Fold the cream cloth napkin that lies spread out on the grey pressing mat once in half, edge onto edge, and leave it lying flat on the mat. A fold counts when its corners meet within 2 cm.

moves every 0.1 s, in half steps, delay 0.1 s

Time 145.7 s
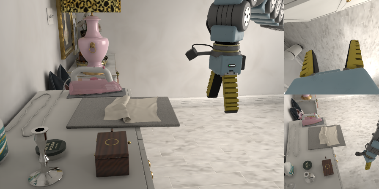C518 R553558409500600500488500599092e588491455

hold
R500496500
R500486500e500486500
R500472500e500472500
R498460500e498460500
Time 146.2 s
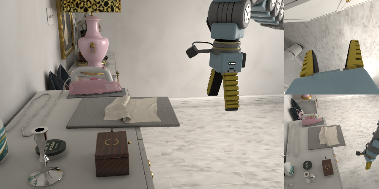C518 R554555409500600500488500599092e588489455

R500454500e500454500
R500448500e500450500
R500450500e500452500
R500454500e500454500
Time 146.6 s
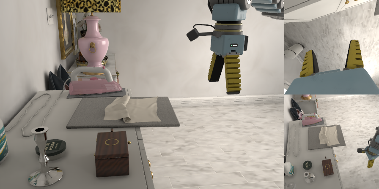C518 R553544409500600500488500599092e588479455

R500460500e500462498
R500462500e500462500
R500466500e500464498
R500464500e500462498
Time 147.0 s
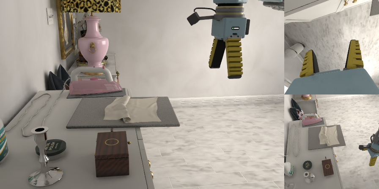C518 R553535409500600500488500599092e588470455

R500458500e500458500
R500456500e500456500
R502460500e500458500
R502468500e500464500
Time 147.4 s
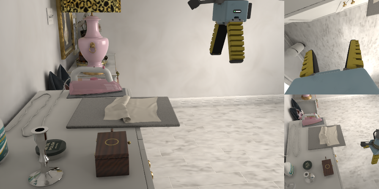C518 R553526409500600500488500599092e588461455

R500482500e500476500
hold
hold
Re500502500
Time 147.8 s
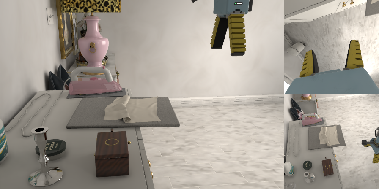C518 R554523409500600500488500599092e588456455

hold
hold
B502500500
B508500500
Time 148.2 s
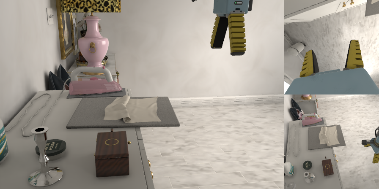C518 R553523409500600500488500599092e588456455

B518500500
B529500499
B539500499
B547500499
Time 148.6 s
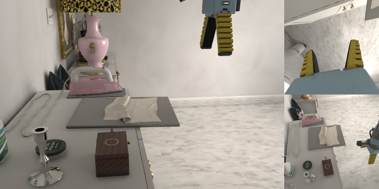C518 R544523408500600500489500599092e580456454

B554500500
B560500500
B564500499
B565500499
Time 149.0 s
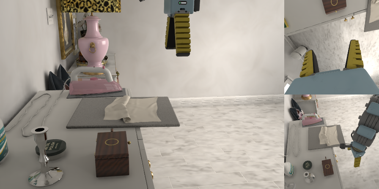C518 R519523406500600500489500599092e557456452

B565501499
B563501499
B559500499
R500500502 B554500499
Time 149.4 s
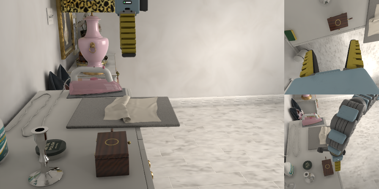C518 R490523403500600500489500599092e528456448

B548500499
B540500500
B530501500
B519501500
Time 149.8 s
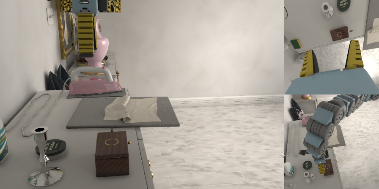C518 R469523401500600500489500599092e506456446

B509500500
hold
hold
hold
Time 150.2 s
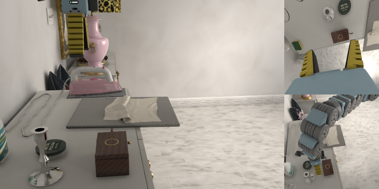C518 R466523400500600500489500599092e501456446

hold
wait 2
R500500498
Re502526498
hold
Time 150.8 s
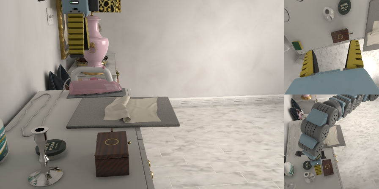C518 R466523400500600500489500599092e501456445

Re507544491
Re507556489
R495514514
R468540551502502500500
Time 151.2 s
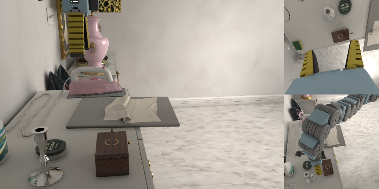C518 R466523400500600500489500599092e502462444

R447562581
R446574597500502500500
R454570600500504500500
R463570606500504500500
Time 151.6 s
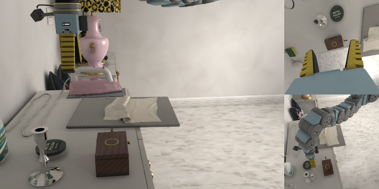C518 R455536418500600500491500600092e497476454

R469566605500504500500e499574564
R477568608e503568564
R479564608500502502500e511564563
R489564607500504500500e515564557
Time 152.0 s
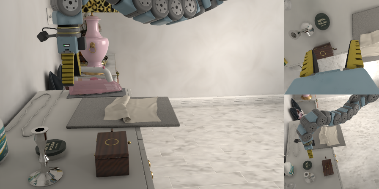C518 R449551442500600500493500600092e497493469

R495560607e521560552
R499556606502502502500e526554546
R507556610502504502500e530552542
R515554603500504500500e529552538
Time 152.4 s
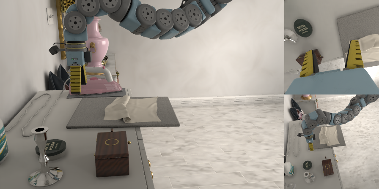C518 R448564466500600500496500600092e501506481

R519552605
R525550602502502500500
R530548598502504500500
R534544597502504500500e535538529
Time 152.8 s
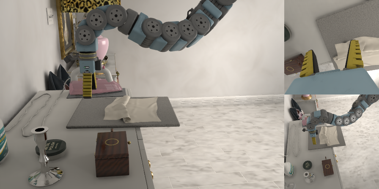C518 R453576490500600499498501600092e508518490

R540540593502502500500e536524521
R544536591502502500500e535512515
R552534586502504500500e535508513
R553524584e533508511
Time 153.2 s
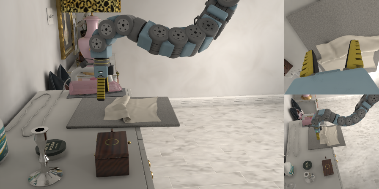C518 R462585511500600499501501600092e515525495

R552518570502502500500e527510510
R529510538
R507504507
hold
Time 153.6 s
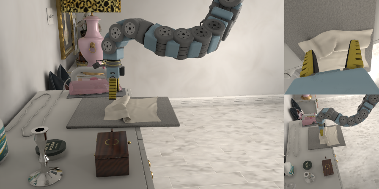C518 R471588523500600500502500600092e522526497

hold
hold
R496526500500502500500
R492552503
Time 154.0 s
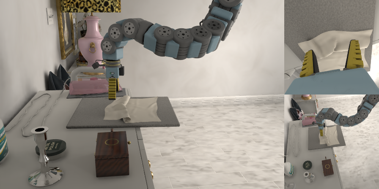C518 R470589523500600500502500600092e521526497

R492560505500502500500
R490556505
R494546504
R498532502
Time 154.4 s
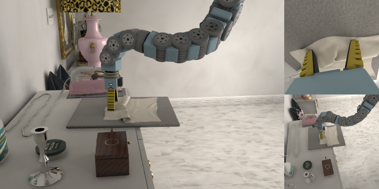C518 R469602524501600500504499600092e521532502

R498514500
R500504500500500500500
hold
hold
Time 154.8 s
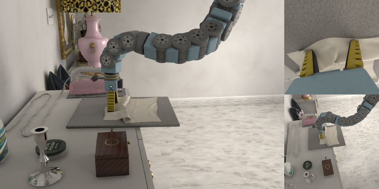C518 R469603524501600500504500600092e521534503

hold
hold
R480502496
R457502492
R447502492500498500500
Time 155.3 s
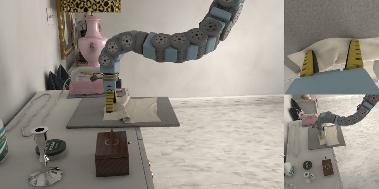C518 R465603523500600500504500600092e520533504

R453502492500496500500
R453502492
R453502492500498502500
R451502494500498502500
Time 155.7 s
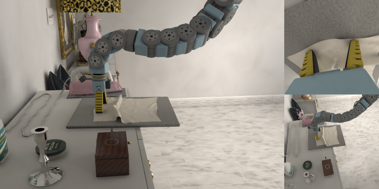C518 R454603521501600500501500600092e511530512

R453502492
R453504494500498500500
R457504494e453474532
R474502498
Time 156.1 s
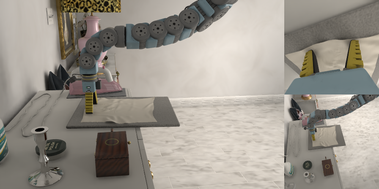C518 R444603520501600500499500600092e500524522

R492502497500500502500
hold
hold
R500488498
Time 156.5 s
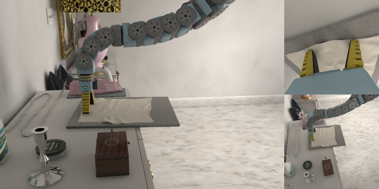C518 R442603520500600500499500600092e496522524

R500470504500496500490
R503442540500472500493
R509426578500446500485
R513448599500432498500
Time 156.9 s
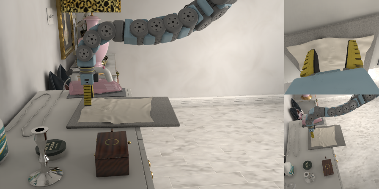C518 R442593526500600500484500599085e498520524

R511478603500428498485
R511494601502432500500e504466598
R511498581500442498500e502466590
R508498547500466498500
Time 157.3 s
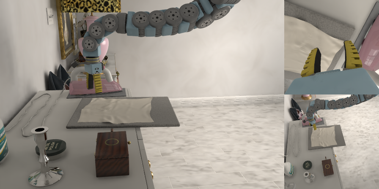C518 R445589547500600501437500578070e500513541

R499496514
hold
hold
R495538506498500498500
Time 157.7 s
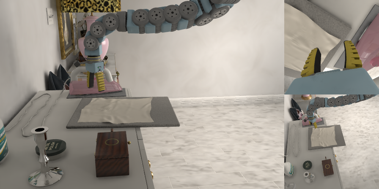C518 R445588551501600501430500571070e500510548

R489574511
R491566513
R495540506
R498520500
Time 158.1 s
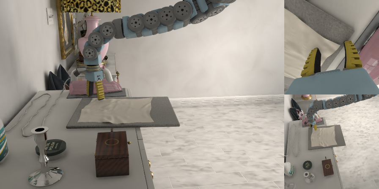C518 R444601553502600500430502571070e496515550

R500508498498502500500
hold
hold
R504502496500498500488
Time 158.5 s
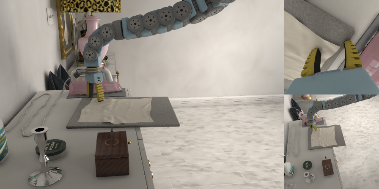C518 R443602553502600499430502572070e495516550

R507500491500498500476
R511500487
R513502487500500500483
R511502489
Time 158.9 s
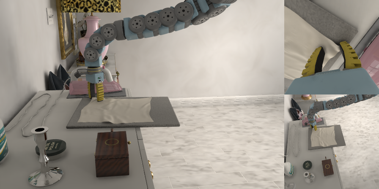C518 R445601551501600499430501571045e497516549

R509502491500500500490
R507502493500502498490
R509504493500502500490
R509504491500500500490
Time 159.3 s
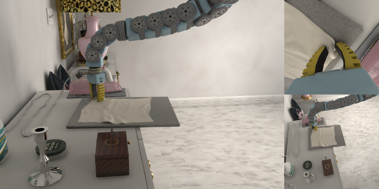C518 R447602549502600499430502572024e499517547

R511504489500500500490
R511504489500500500491
R511504491500500500494
R506504496500500500495
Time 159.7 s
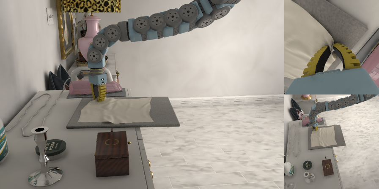C518 R449602547501600499430501572006e502518546

R502500498
R499484494502502500500
R497468486502506502500e511496469
R494464480502510502500e510508447
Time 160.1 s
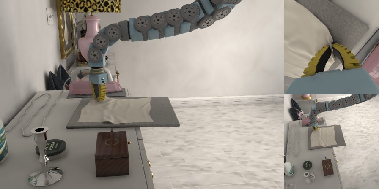C518 R449600546501600500431500572002e503517545

R498474476500514500500e503512446
R497484488e497508468
Re499504488
hold
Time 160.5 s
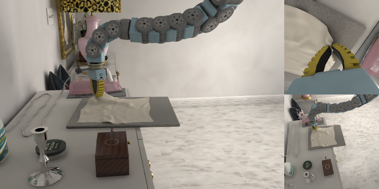C518 R449595542500600500436500577002e504519535

hold
hold
hold
R496492482500514500500
R493484466500530500500
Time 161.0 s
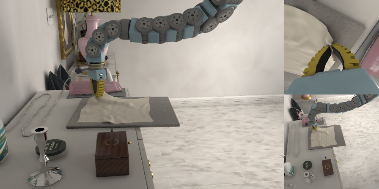C518 R449595542500600500436500577002e504519535

R492484458500536500500
R493488464502536500500
R495492462502538500500
R495496460500540500500
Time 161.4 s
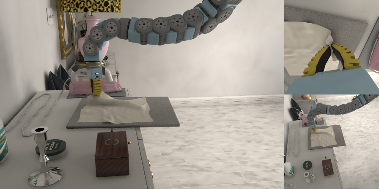C518 R447592534500600500458500591002e503519527

R495496460500540500500
R495496460500540500500
R498498458500540500500
R501502460500540500500
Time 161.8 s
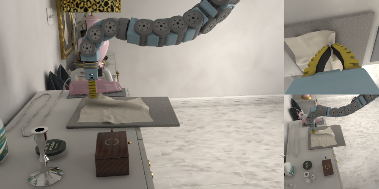C518 R446590525500600500487500599002e503520520

R500502458500540500500
R500502458500540500500
R501506460500540500500
R501508462500540500500
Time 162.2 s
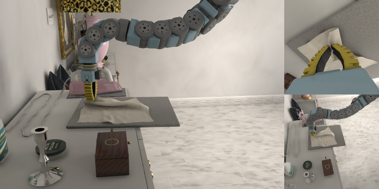C518 R446591516500600500519500598002e503521513

R503508464500538500500
R503510462500534500500
R505514461500532500500
R505516463500532500500
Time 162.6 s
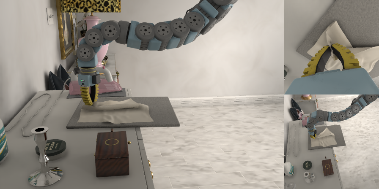C518 R447593507501600500546500589002e503523508

R507520465500530500500
R505524469500526502500
R506528471500522502500
R506528475500518500500
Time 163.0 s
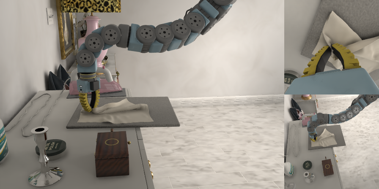C518 R448597500500600500565500576002e504525504

R503516484500510500500
hold
hold
hold
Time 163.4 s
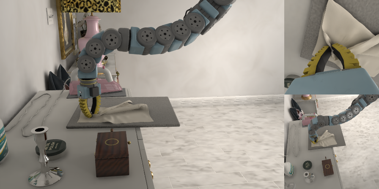C518 R449601496500600501572499570002e505527503

hold
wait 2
R494498495500500500516
R487496489500500500533
R483494487
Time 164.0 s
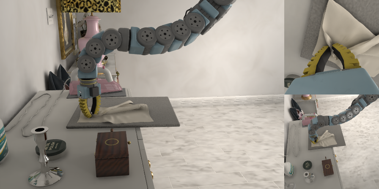C518 R449601495500600500571499570011e504527503

R487498483
R481500467
R468498453498500502500e459470493
R465496445497500512500e488494473
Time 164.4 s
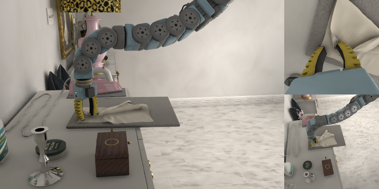C518 R445601491501600501571499570036e498522504

R469490446494500523500
R491478469
R504458502500498500510
R523458532503498490500
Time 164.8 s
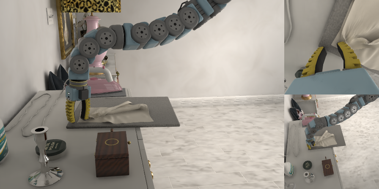C518 R439598481491600498571508570036e499522498

R544468550505496484521
R555488559503494486500e531504509
R550496566501494494500e547512504
R558502569502494496512e553520491
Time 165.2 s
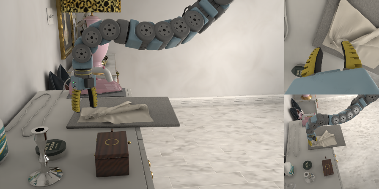C518 R446590490499600500569501572059e504521498

R562504571502492498500
R563504579502492498513
R571506580502494498500e548510494
R569506580502494498510e542508498
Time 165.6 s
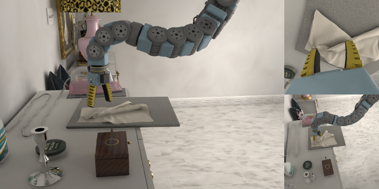C518 R459591506499600500565501576082e516527496

R565506575502494498500e532506503
R554504564502494498500e524502504
R533504537
hold
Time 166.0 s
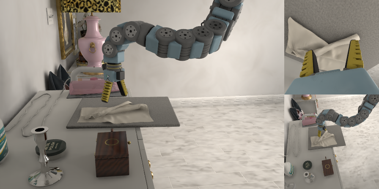C518 R473591522499600499561501579092e524527496

hold
R502500502
hold
hold
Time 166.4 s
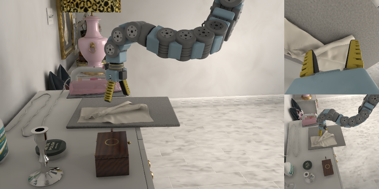C518 R474592524500600500561500579092e524528496

R504522500500494500500
R508542499498490502500
R508542501
R500532502
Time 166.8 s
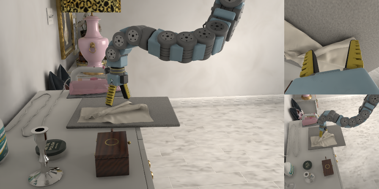C518 R475598524500600499557501582092e525530497

R494522503
R496518502
hold
hold
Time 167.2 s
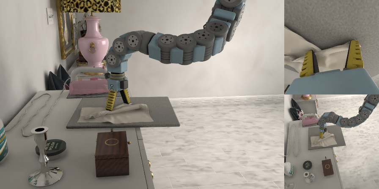C518 R474603524500600499557501582092e526534499

hold
R504502496500504500500
R509502489500508500500
R518502480500516500500
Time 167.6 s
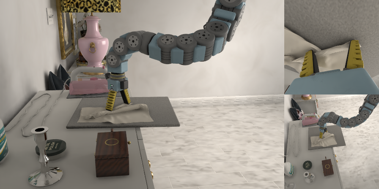C518 R475603524499600499559501581092e526534499

R526502472500524500500
R529502465502526498500
R529504463502528498500
R527502466500528498500
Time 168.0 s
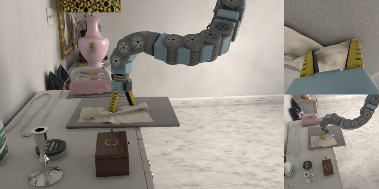C518 R480603517500600500572500569092e531533493

R527502464500528498500e526504472
R523502462500528498500e526506474
R519502464500524500500e520498474
R510502477502514500500e511496483
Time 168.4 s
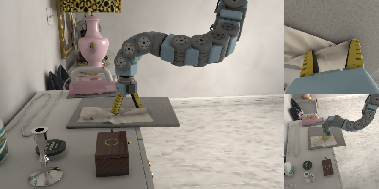C518 R486603510500600500586500552092e536533486

hold
hold
hold
hold
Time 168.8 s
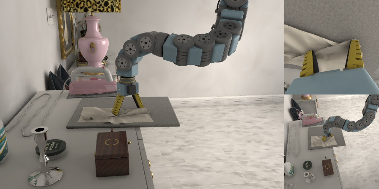C518 R486603508500600501588500548092e538533484

R491502517500486498500
R483502534500474498500
R476502542500470500500
R474502542500470500500
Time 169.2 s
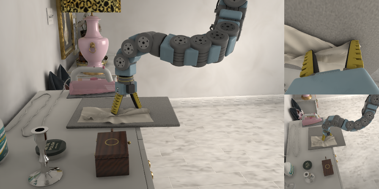C518 R484603512500600500581500558092e536534487

R472502545500470500500
R470502543500468500500
R469502539500470500500
R469500537500472500500
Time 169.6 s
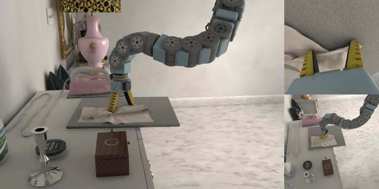C518 R478603520500600499565500576092e530535495

R469500533500474502500
R474500524500476500500
R487488513497486492500e470480523
R498472504493496487500e466464521
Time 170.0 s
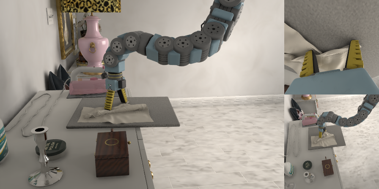C518 R472602526502600499550500587092e524536503

R511460493488500479500e464460525
R519458488486500473500e462464529
R513472493488500481500e472472526
R506490497
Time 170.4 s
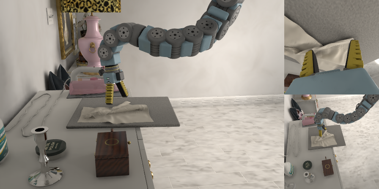C518 R474594525516598491549499587092e516528508

hold
hold
R516520505498504500500
R533540505498506502500
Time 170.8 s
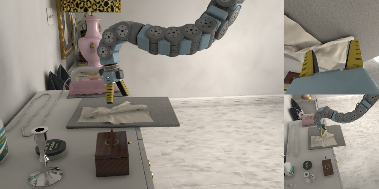C518 R475594525518598490550500587092e515526510

R528542502
R508530499
R496512502500500500500
hold
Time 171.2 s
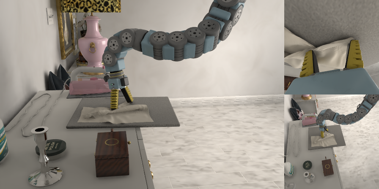C518 R479602526518598488552501586092e519532509

hold
hold
R505502494500506500500
R513502487500512500500
R518500480502516500500
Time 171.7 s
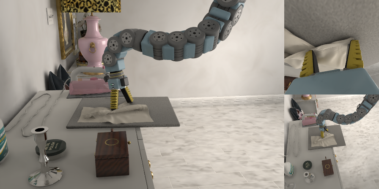C518 R480602525517598488553501585092e519532509

R522502474502518500500
R522502470500520500500
R524502470500522498500
R520500470500522498500
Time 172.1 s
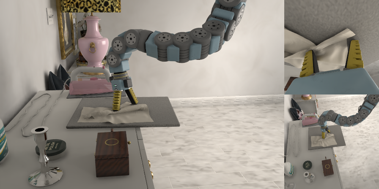C518 R484602520515598486564501577092e524532502

R518500474502520500500
R511502483502512500500
hold
hold
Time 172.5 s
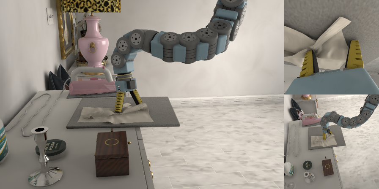C518 R488602515513598485575501567092e528532497

hold
R491498515502488496500
R480496530503478494500
R473496538506474496500
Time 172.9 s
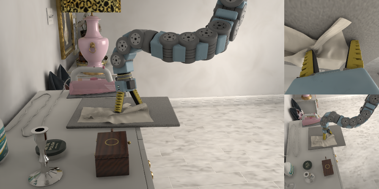C518 R487602516515598485572499569092e527532498

R473496538506472497500
R471498537502472498500
R473498532500474500500e473486532
R482486524503486510500
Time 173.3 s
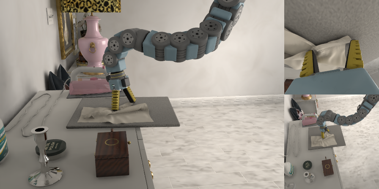C518 R481601523520598492556495583092e519532506

R492472505506492520488
R498462500506474528500
R501458508506450528468
R512472505506430518500
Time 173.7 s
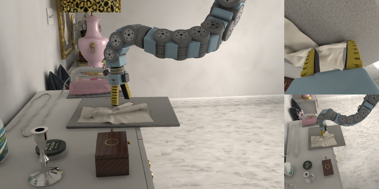C518 R478596527507600497543499590081e522528501

R520486498503416506460
R524496496502412500474e519506484
R524498498500414500467e517504488
R524502496500422498500e515496487
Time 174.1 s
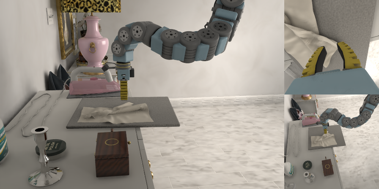C518 R482591527500600500484500599031e528529495

R520502498502436498500e511496487
R510502499500462500500e507500493
hold
R500500500500498500500
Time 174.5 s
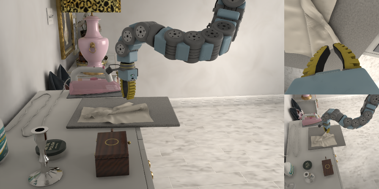C518 R486592527500600500441500581013e531529493

hold
hold
R515524485504512502500
R527548470506522503500
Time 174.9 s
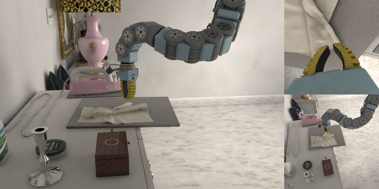C518 R486592527500600500440500580013e531529493

R524550474504516502500e538530481
R505532494502506502515e518530502
R495514508e499518512
R493504515498500500530e489506517
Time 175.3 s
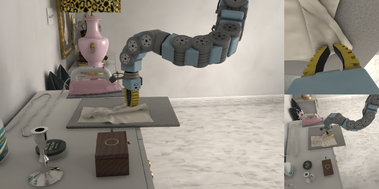C518 R489601523499600503449496586014e538534489

R489500517
R491500517498500498517
R490502519
R490504519498500500519
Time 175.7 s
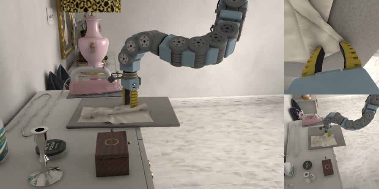C518 R488601526499600502449498586057e535535493

R492504519
R490504519500500500519e487496513
R490506519e485494513
R489506517
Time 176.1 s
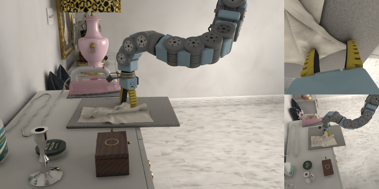C518 R485602530500600501449499586087e532535497

R495502510
R498498504
R498486502500504500500
R494470504498512500483
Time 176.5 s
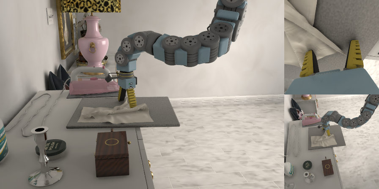C518 R484603533500600501449499586092e531535499

R489460509498544500500
R489458511500568498500
R491472507500548498500
R496490502500518500500
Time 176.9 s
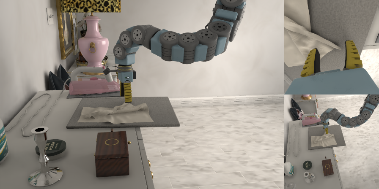C518 R482595534500600500477500597076e527530500

R500500502
hold
hold
hold
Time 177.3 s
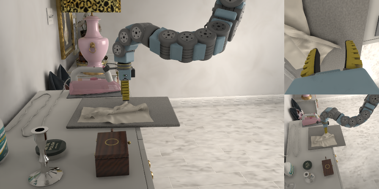C518 R482593535500600500485500599076e527530500

R504500504500468500491
R509500509500434500483e504504504
R509500511500424500500e500490500
R507500509500426500491e500492500
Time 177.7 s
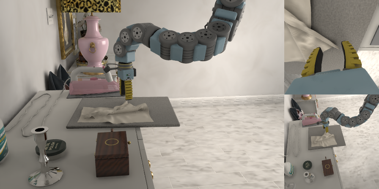C518 R483593536500600500455500589059e527530500

R507498507500426500500
R505498508500430498500
R503500506500456498500
hold
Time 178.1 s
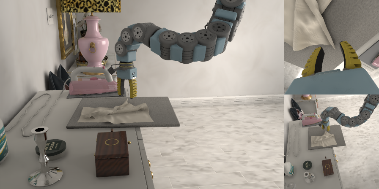C518 R484593538500600500416500554051e527530501

R502500498500498500500
hold
R498504500500498500493
R494518501500486500500
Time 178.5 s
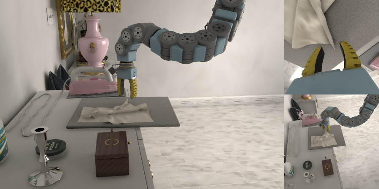C518 R484593538500600500414500552051e527531502

R490530499500476500489e497506506
R492534499500482500500e498506504
R494528501500492502486
R502518500
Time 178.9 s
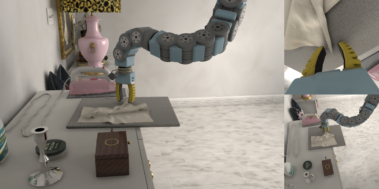C518 R482599538501600500409500540038e527533503

hold
R500500498
R500500498500500500486
R500502500
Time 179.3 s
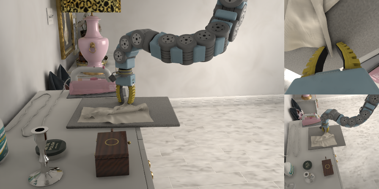C518 R482601538500600500408500540025e527534503

R500502500500500500482
R500502500
R500504500
hold
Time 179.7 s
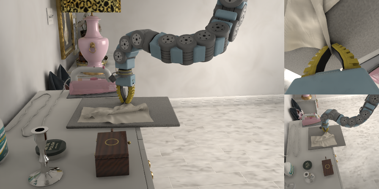C518 R482601538500600500408500540000e527534503

R500498500
R504488496500502500500
R507478491500506500500
R513472485500510500500
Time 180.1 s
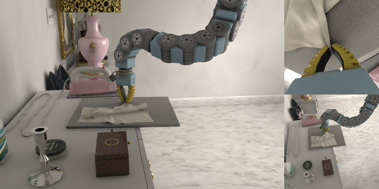C518 R483600537500600500409500541000e528534503

R517474483500514500500
R511484487
hold
R500500502500500498500
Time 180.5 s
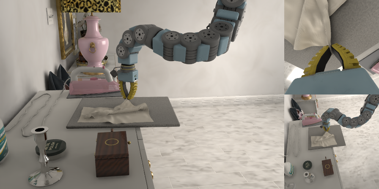C518 R485595534500600500412500547000e530531498

hold
hold
hold
hold
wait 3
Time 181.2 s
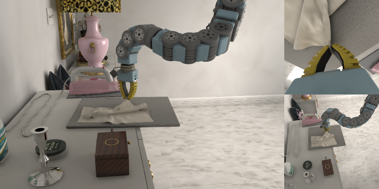C518 R485595534500600500412500547000e529531499

hold
hold
hold
hold
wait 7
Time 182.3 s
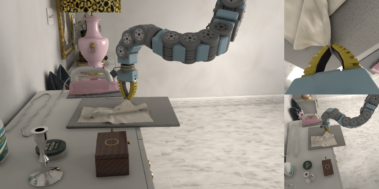C518 R485595534500600500412500547000e529531499

hold
hold
hold
hold
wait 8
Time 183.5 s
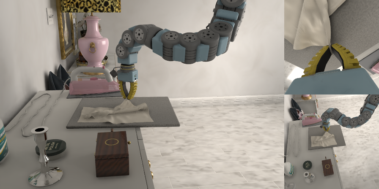C518 R485595534500600500412500547000e529531499

hold
hold
hold
hold
R513490483500512500500
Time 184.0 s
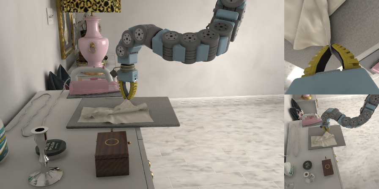C518 R485595534500600500412500547000e529531499

R525480466500526500500
R534484453500532500500
R536486451502536500500e540494450
R535490443502538498500e542496450
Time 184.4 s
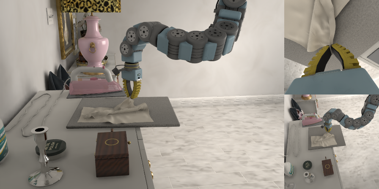C518 R491592527500600500423500563000e534528492

R533494443500540500500e540498456
R531500441500540500500e543504460
R531504441500540498500e543500460
R527508441500538498500e541506466
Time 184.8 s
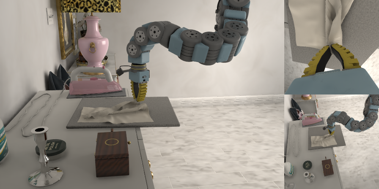C518 R499591514500600501445499584000e544528482

R525514444500536500500e544512472
R525518444500536500500e542514476
R523520444498534500500e538510479
R516522450498530500500e533512483
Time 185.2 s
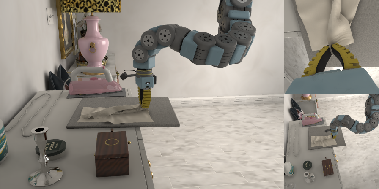C518 R504594501500600501471499596000e553530475

R512522457500526500500e527516488
R509520465500522500500
R508520473500516500500
R505514484500510500500
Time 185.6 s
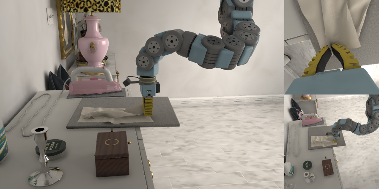C518 R507599492500600501490499599000e560533471

R503510490498506500500e508508501
Re504512506
hold
R500500500500500500500
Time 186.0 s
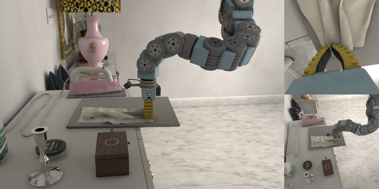C518 R508601490500600500494500600000e561534471

hold
hold
hold
hold
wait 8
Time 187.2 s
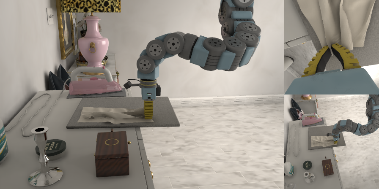C518 R508601490500600500494500600000e561534471

hold
hold
hold
hold
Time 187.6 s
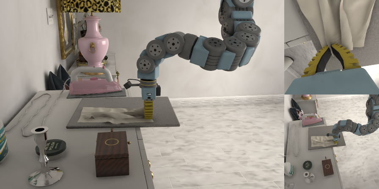C518 R508601490500600500494500600000e561534471

hold
hold
hold
hold
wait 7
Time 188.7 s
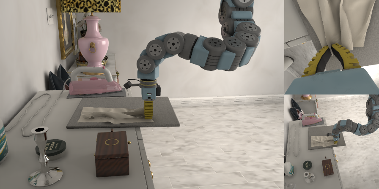C518 R508601490500600500494500600000e561534471

hold
hold
hold
hold
hold
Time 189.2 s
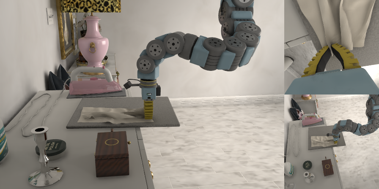C518 R508601490500600500494500600000e561534471

hold
hold
R501498490500500500518
R500498482500500500535
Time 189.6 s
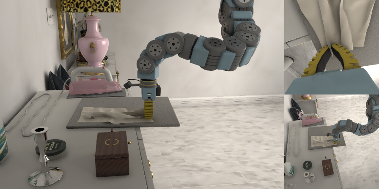C518 R508601490500600500494500600000e561534471

R500498480
R502498480
R501498470
R501500464e509500489
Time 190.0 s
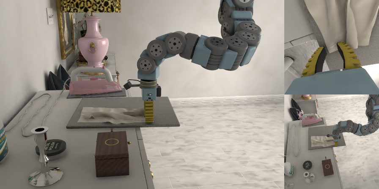C518 R508600486500600500494500600036e562533469

R501500462e509510493
R501496466500500500504e507506493
R498474480
R494452499500500500513
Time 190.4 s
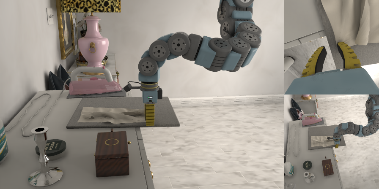C518 R509600478500600501494499600037e564534467

R480444528500502500500e472470496
R467450559500504500510e451466508
R453468586500506500500e432486532
R450486595e428506548
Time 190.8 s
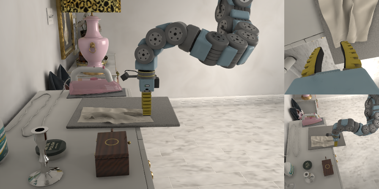C518 R504589484500600500495500600060e559528467

R467496563
hold
R504502498
hold
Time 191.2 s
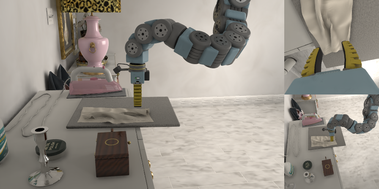C518 R497587497500600500497500600061e549529474

R500504502500502500473
R505522512e502496502
R508542519502500500465e504500504
R505548508
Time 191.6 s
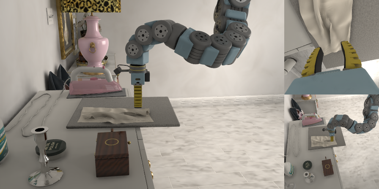C518 R498589498500600500498500600050e549529474

R501544494
R500536496
R502530500498500500513
R501516508
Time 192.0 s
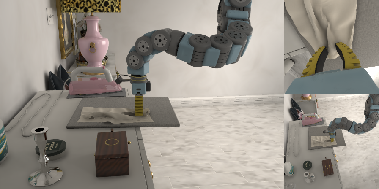C518 R498599498501600501497499600027e550532475

R499504514500500502522
R500500518
R499502516500500500515
R498504518
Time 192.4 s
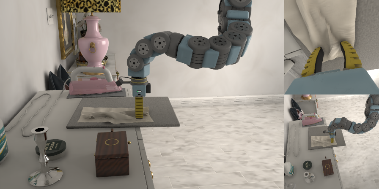C518 R498601501500600501497499600054e550534477

R498504518500500500516
R500504520
R500504518
R501502510
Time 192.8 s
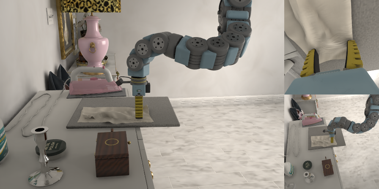C518 R498602505500600500497500600083e549535479

R501502506
hold
hold
R500488500
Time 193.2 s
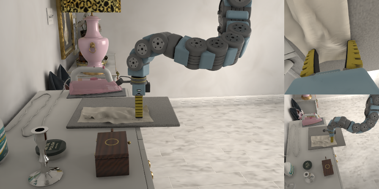C518 R498602506500600500497500600083e549535480

R498470500500502500500
R484454495500516500500e479470490
R465450495500534500504e463464493
R441458491500556500500e446464503
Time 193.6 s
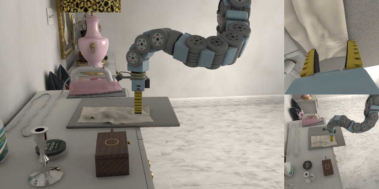C518 R497596506500600500503500600083e547532479

R423468489500576500504
R416482485500580500500
R423496487500580500500
R423502489500578502500
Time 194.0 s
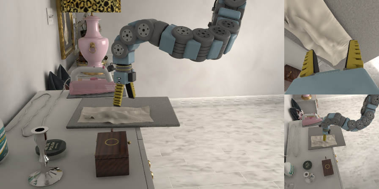C518 R481589503501600501552499586090e534525481

R423504489498574502500e443504539
R429506488498570502500
R455504494498546502500
R486502497
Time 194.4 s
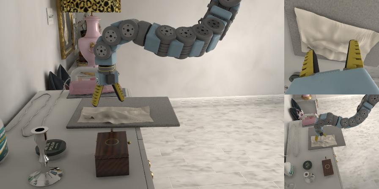C518 R465590501501600502590498543090e520525489

R500504498498502502500
R500502500
R502502498498502500485
R503508488500514500500
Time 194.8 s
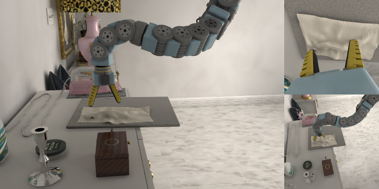C518 R463590500500600501593499537090e519525491

R504516476500528500472
R505522469500532500500
R506524477500530500500
R503516488500520502500
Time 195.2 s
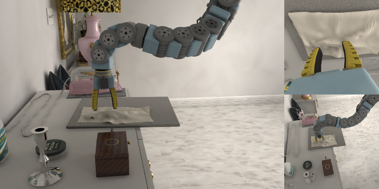C518 R464593496501600501598499520062e520526489

R502504496
hold
hold
R490516503500510500509
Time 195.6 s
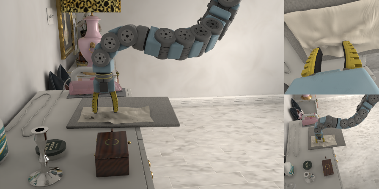C518 R464595494500600501599500511062e521527488

R484530505500520500500
R491530507500516500500
R498524500
R500514496
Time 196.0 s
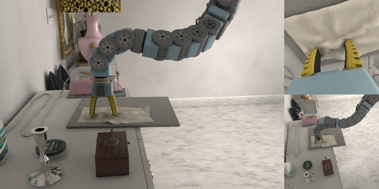C518 R462600495500600501600500502072e519530491

R497506492498500500505
R497506484
R494504480500500500503
R494504474
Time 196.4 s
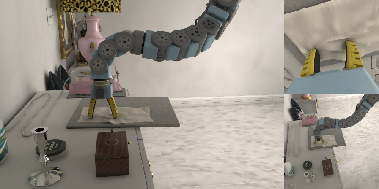C518 R461602493500600500600500501077e518530492

R494504476
R494506480
R496506482
hold
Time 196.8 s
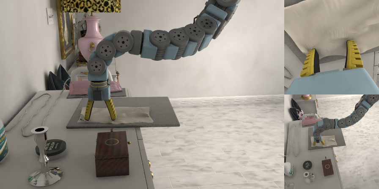C518 R460602489500600501600500501081e516529491

R501506494500500500503
hold
hold
R502504498498500498497
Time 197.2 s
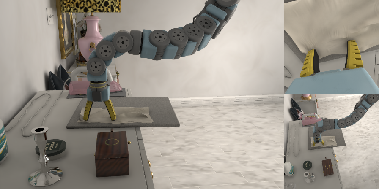C518 R459602488500600501600500500084e516529491

hold
R502504500500498500490
R504506500502498500505
R504508500502500500507
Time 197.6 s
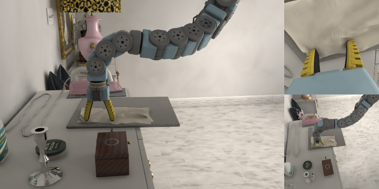C518 R459602487500600500600500501077e516529491

R502508500
hold
hold
hold
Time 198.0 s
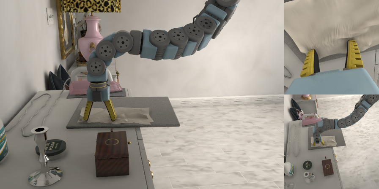C518 R459602487500600501600500500084e516529491

R502488500500500498495
R502470502500496498500
R503452512500482500500
R510444521500472500500
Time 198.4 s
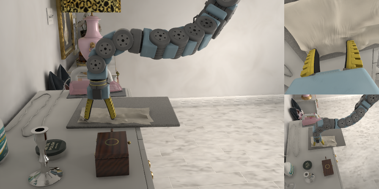C518 R460599487501600500600499502079e516528490

R511464515500480500500
hold
R502502500
hold
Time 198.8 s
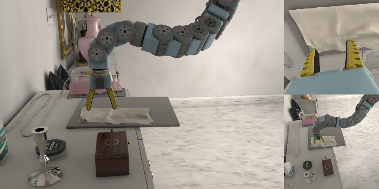C518 R461591491499600500599501515079e518525488

R496500500500494498471
R474502502500466498500
R448502506500438500460
R443506511500430502460
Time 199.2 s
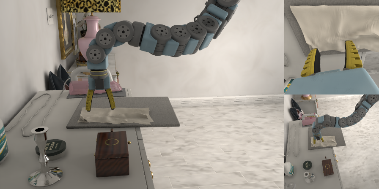C518 R459592490501600500596499526067e515524490

R453514510498432502472
R467518509496444500483
R477522510496464502500
R485524507496480504500
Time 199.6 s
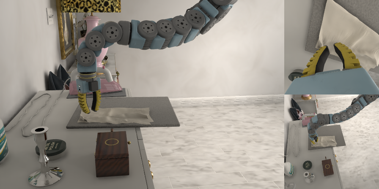C518 R449595492501600501573499569014e504520502

R496526500
R498520500496498502500
R498516498
R496512498500500502509
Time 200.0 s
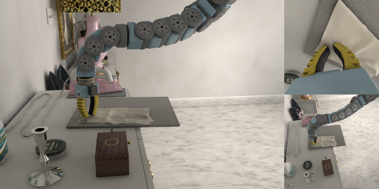C518 R447600493499600499566501575013e502522506

R494504495
R491500493500500500518
R489500491
R489502487502500500513
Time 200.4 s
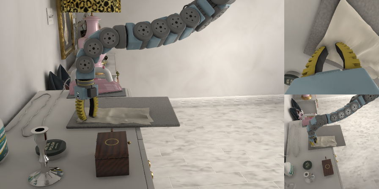C518 R446601492499600499566501575033e500522507

R491502485
R491502487500500500515
R489504487
R491504489
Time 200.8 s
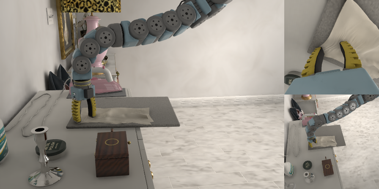C518 R443601489499600500566501575059e496519506

R496504494500500500497
R500494498
R498474496500500500504
R506460497500496498503e510482499
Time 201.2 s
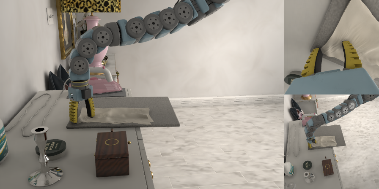C518 R442601488500600500566500575062e494517505

R522452502500490498500e528482502
R537458509500488500494e542486502
R535476505500490500500e538492499
R526490504500490498500
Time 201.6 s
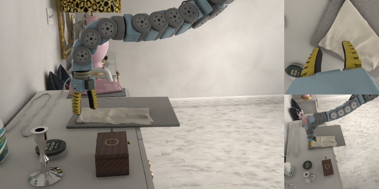C518 R447591488500600500562500579060e500514505

R524496504500490498500
R518490502500490502500e527502486
R518490498500490500500e534516457
R526496500500492498500e536522447
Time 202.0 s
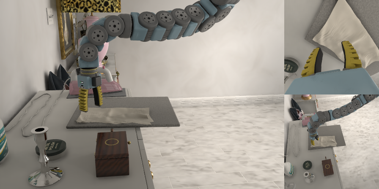C518 R452589489499600500555500583060e506514504

R529500506502492498500e536518453
R527498506502492500500e530512457
R526496502502490500493e529506463
R539498505502486500500e538508457
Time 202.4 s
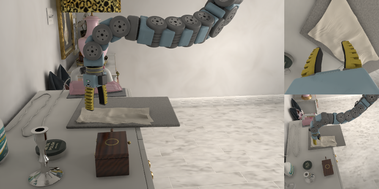C518 R457588490500600499550501587060e514517494

R553500506502480500500e550510446
R561500505502478498500e550510448
R563502507502478498500e550510456
R567502508502474500494e556508453
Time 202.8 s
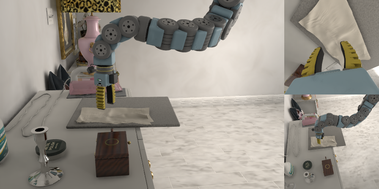C518 R468588491500600499538501593054e524519484

R579502509502470500500e566514456
R589504510504466498500
R589506510504464500495
R591512510502464500500
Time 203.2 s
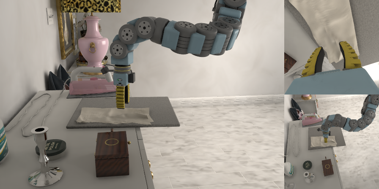C518 R485588494500600499516501599049e539521474

R573514508502472498500
R530506503
hold
hold
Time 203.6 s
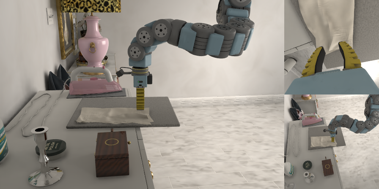C518 R500590496500600500497500600045e551522470

R500500500
R498514500500498500504e503524506
R494540503e504556520
R496552504500498500500e504562526
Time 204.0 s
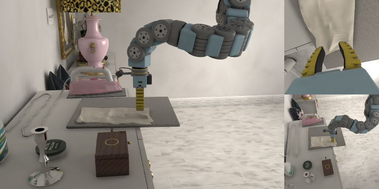C518 R499592495500600500497500600050e551524471

R498546502e506544520
R502530504
R503512512500498500500
R504502520500496500506
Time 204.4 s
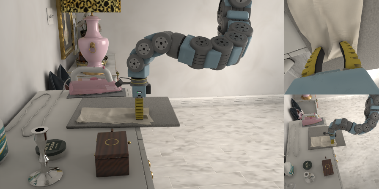C518 R499601496501600500496500600050e551534475

R506502526500496500500
R508502527500496500509
R508502527500496500500
R506502526502498500510
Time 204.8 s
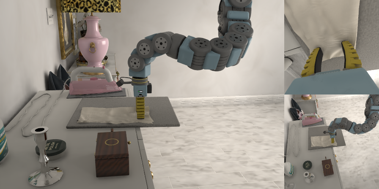C518 R500601501500600500493500600060e551535477

R504504520502504500500
R501504514500506500509
R501504514500506500500
R501504510
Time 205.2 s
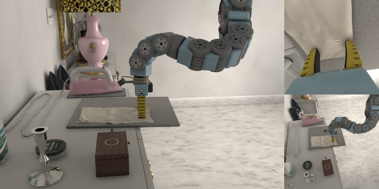C518 R501602505500600500494500600079e551536480

hold
hold
hold
hold
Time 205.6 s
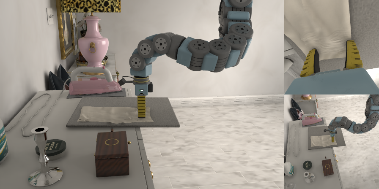C518 R501602506500600500496500600080e551537480

hold
R500488502
R500472502500500500512
R492454499e485466487
R482442496e476448480
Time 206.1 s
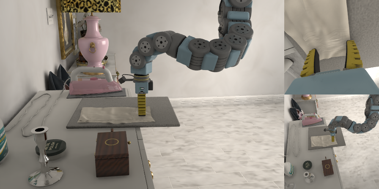C518 R501599507500600500496500600080e551535480

R465432493e461452487
R455428492e449458494
R441426487e440458499
R435432486e436452501
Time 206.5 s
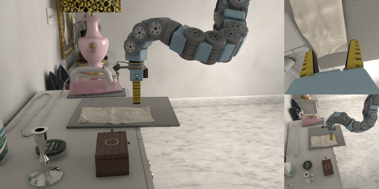C518 R494584505500600500496500600092e543525477

R435442488e438450503
R445456491e451456508
R465474495e470474507
Re494492501
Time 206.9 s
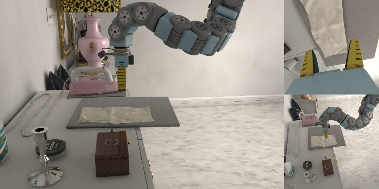C518 R480571502500600500496500600092e530515477

hold
hold
hold
hold
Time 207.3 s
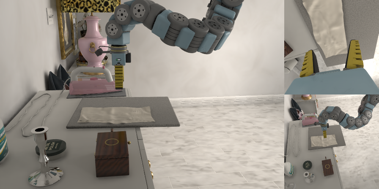C518 R479570502500600500496500600092e529514478

hold
hold
hold
hold
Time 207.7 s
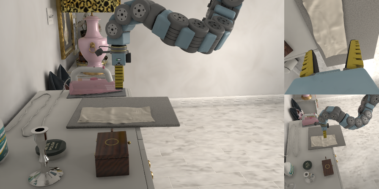C518 R479570502500600500496500600092e529514478

hold
hold
hold
hold
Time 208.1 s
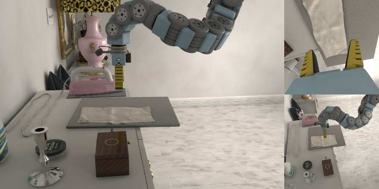C518 R479570502500600500496500600092e529514478

done
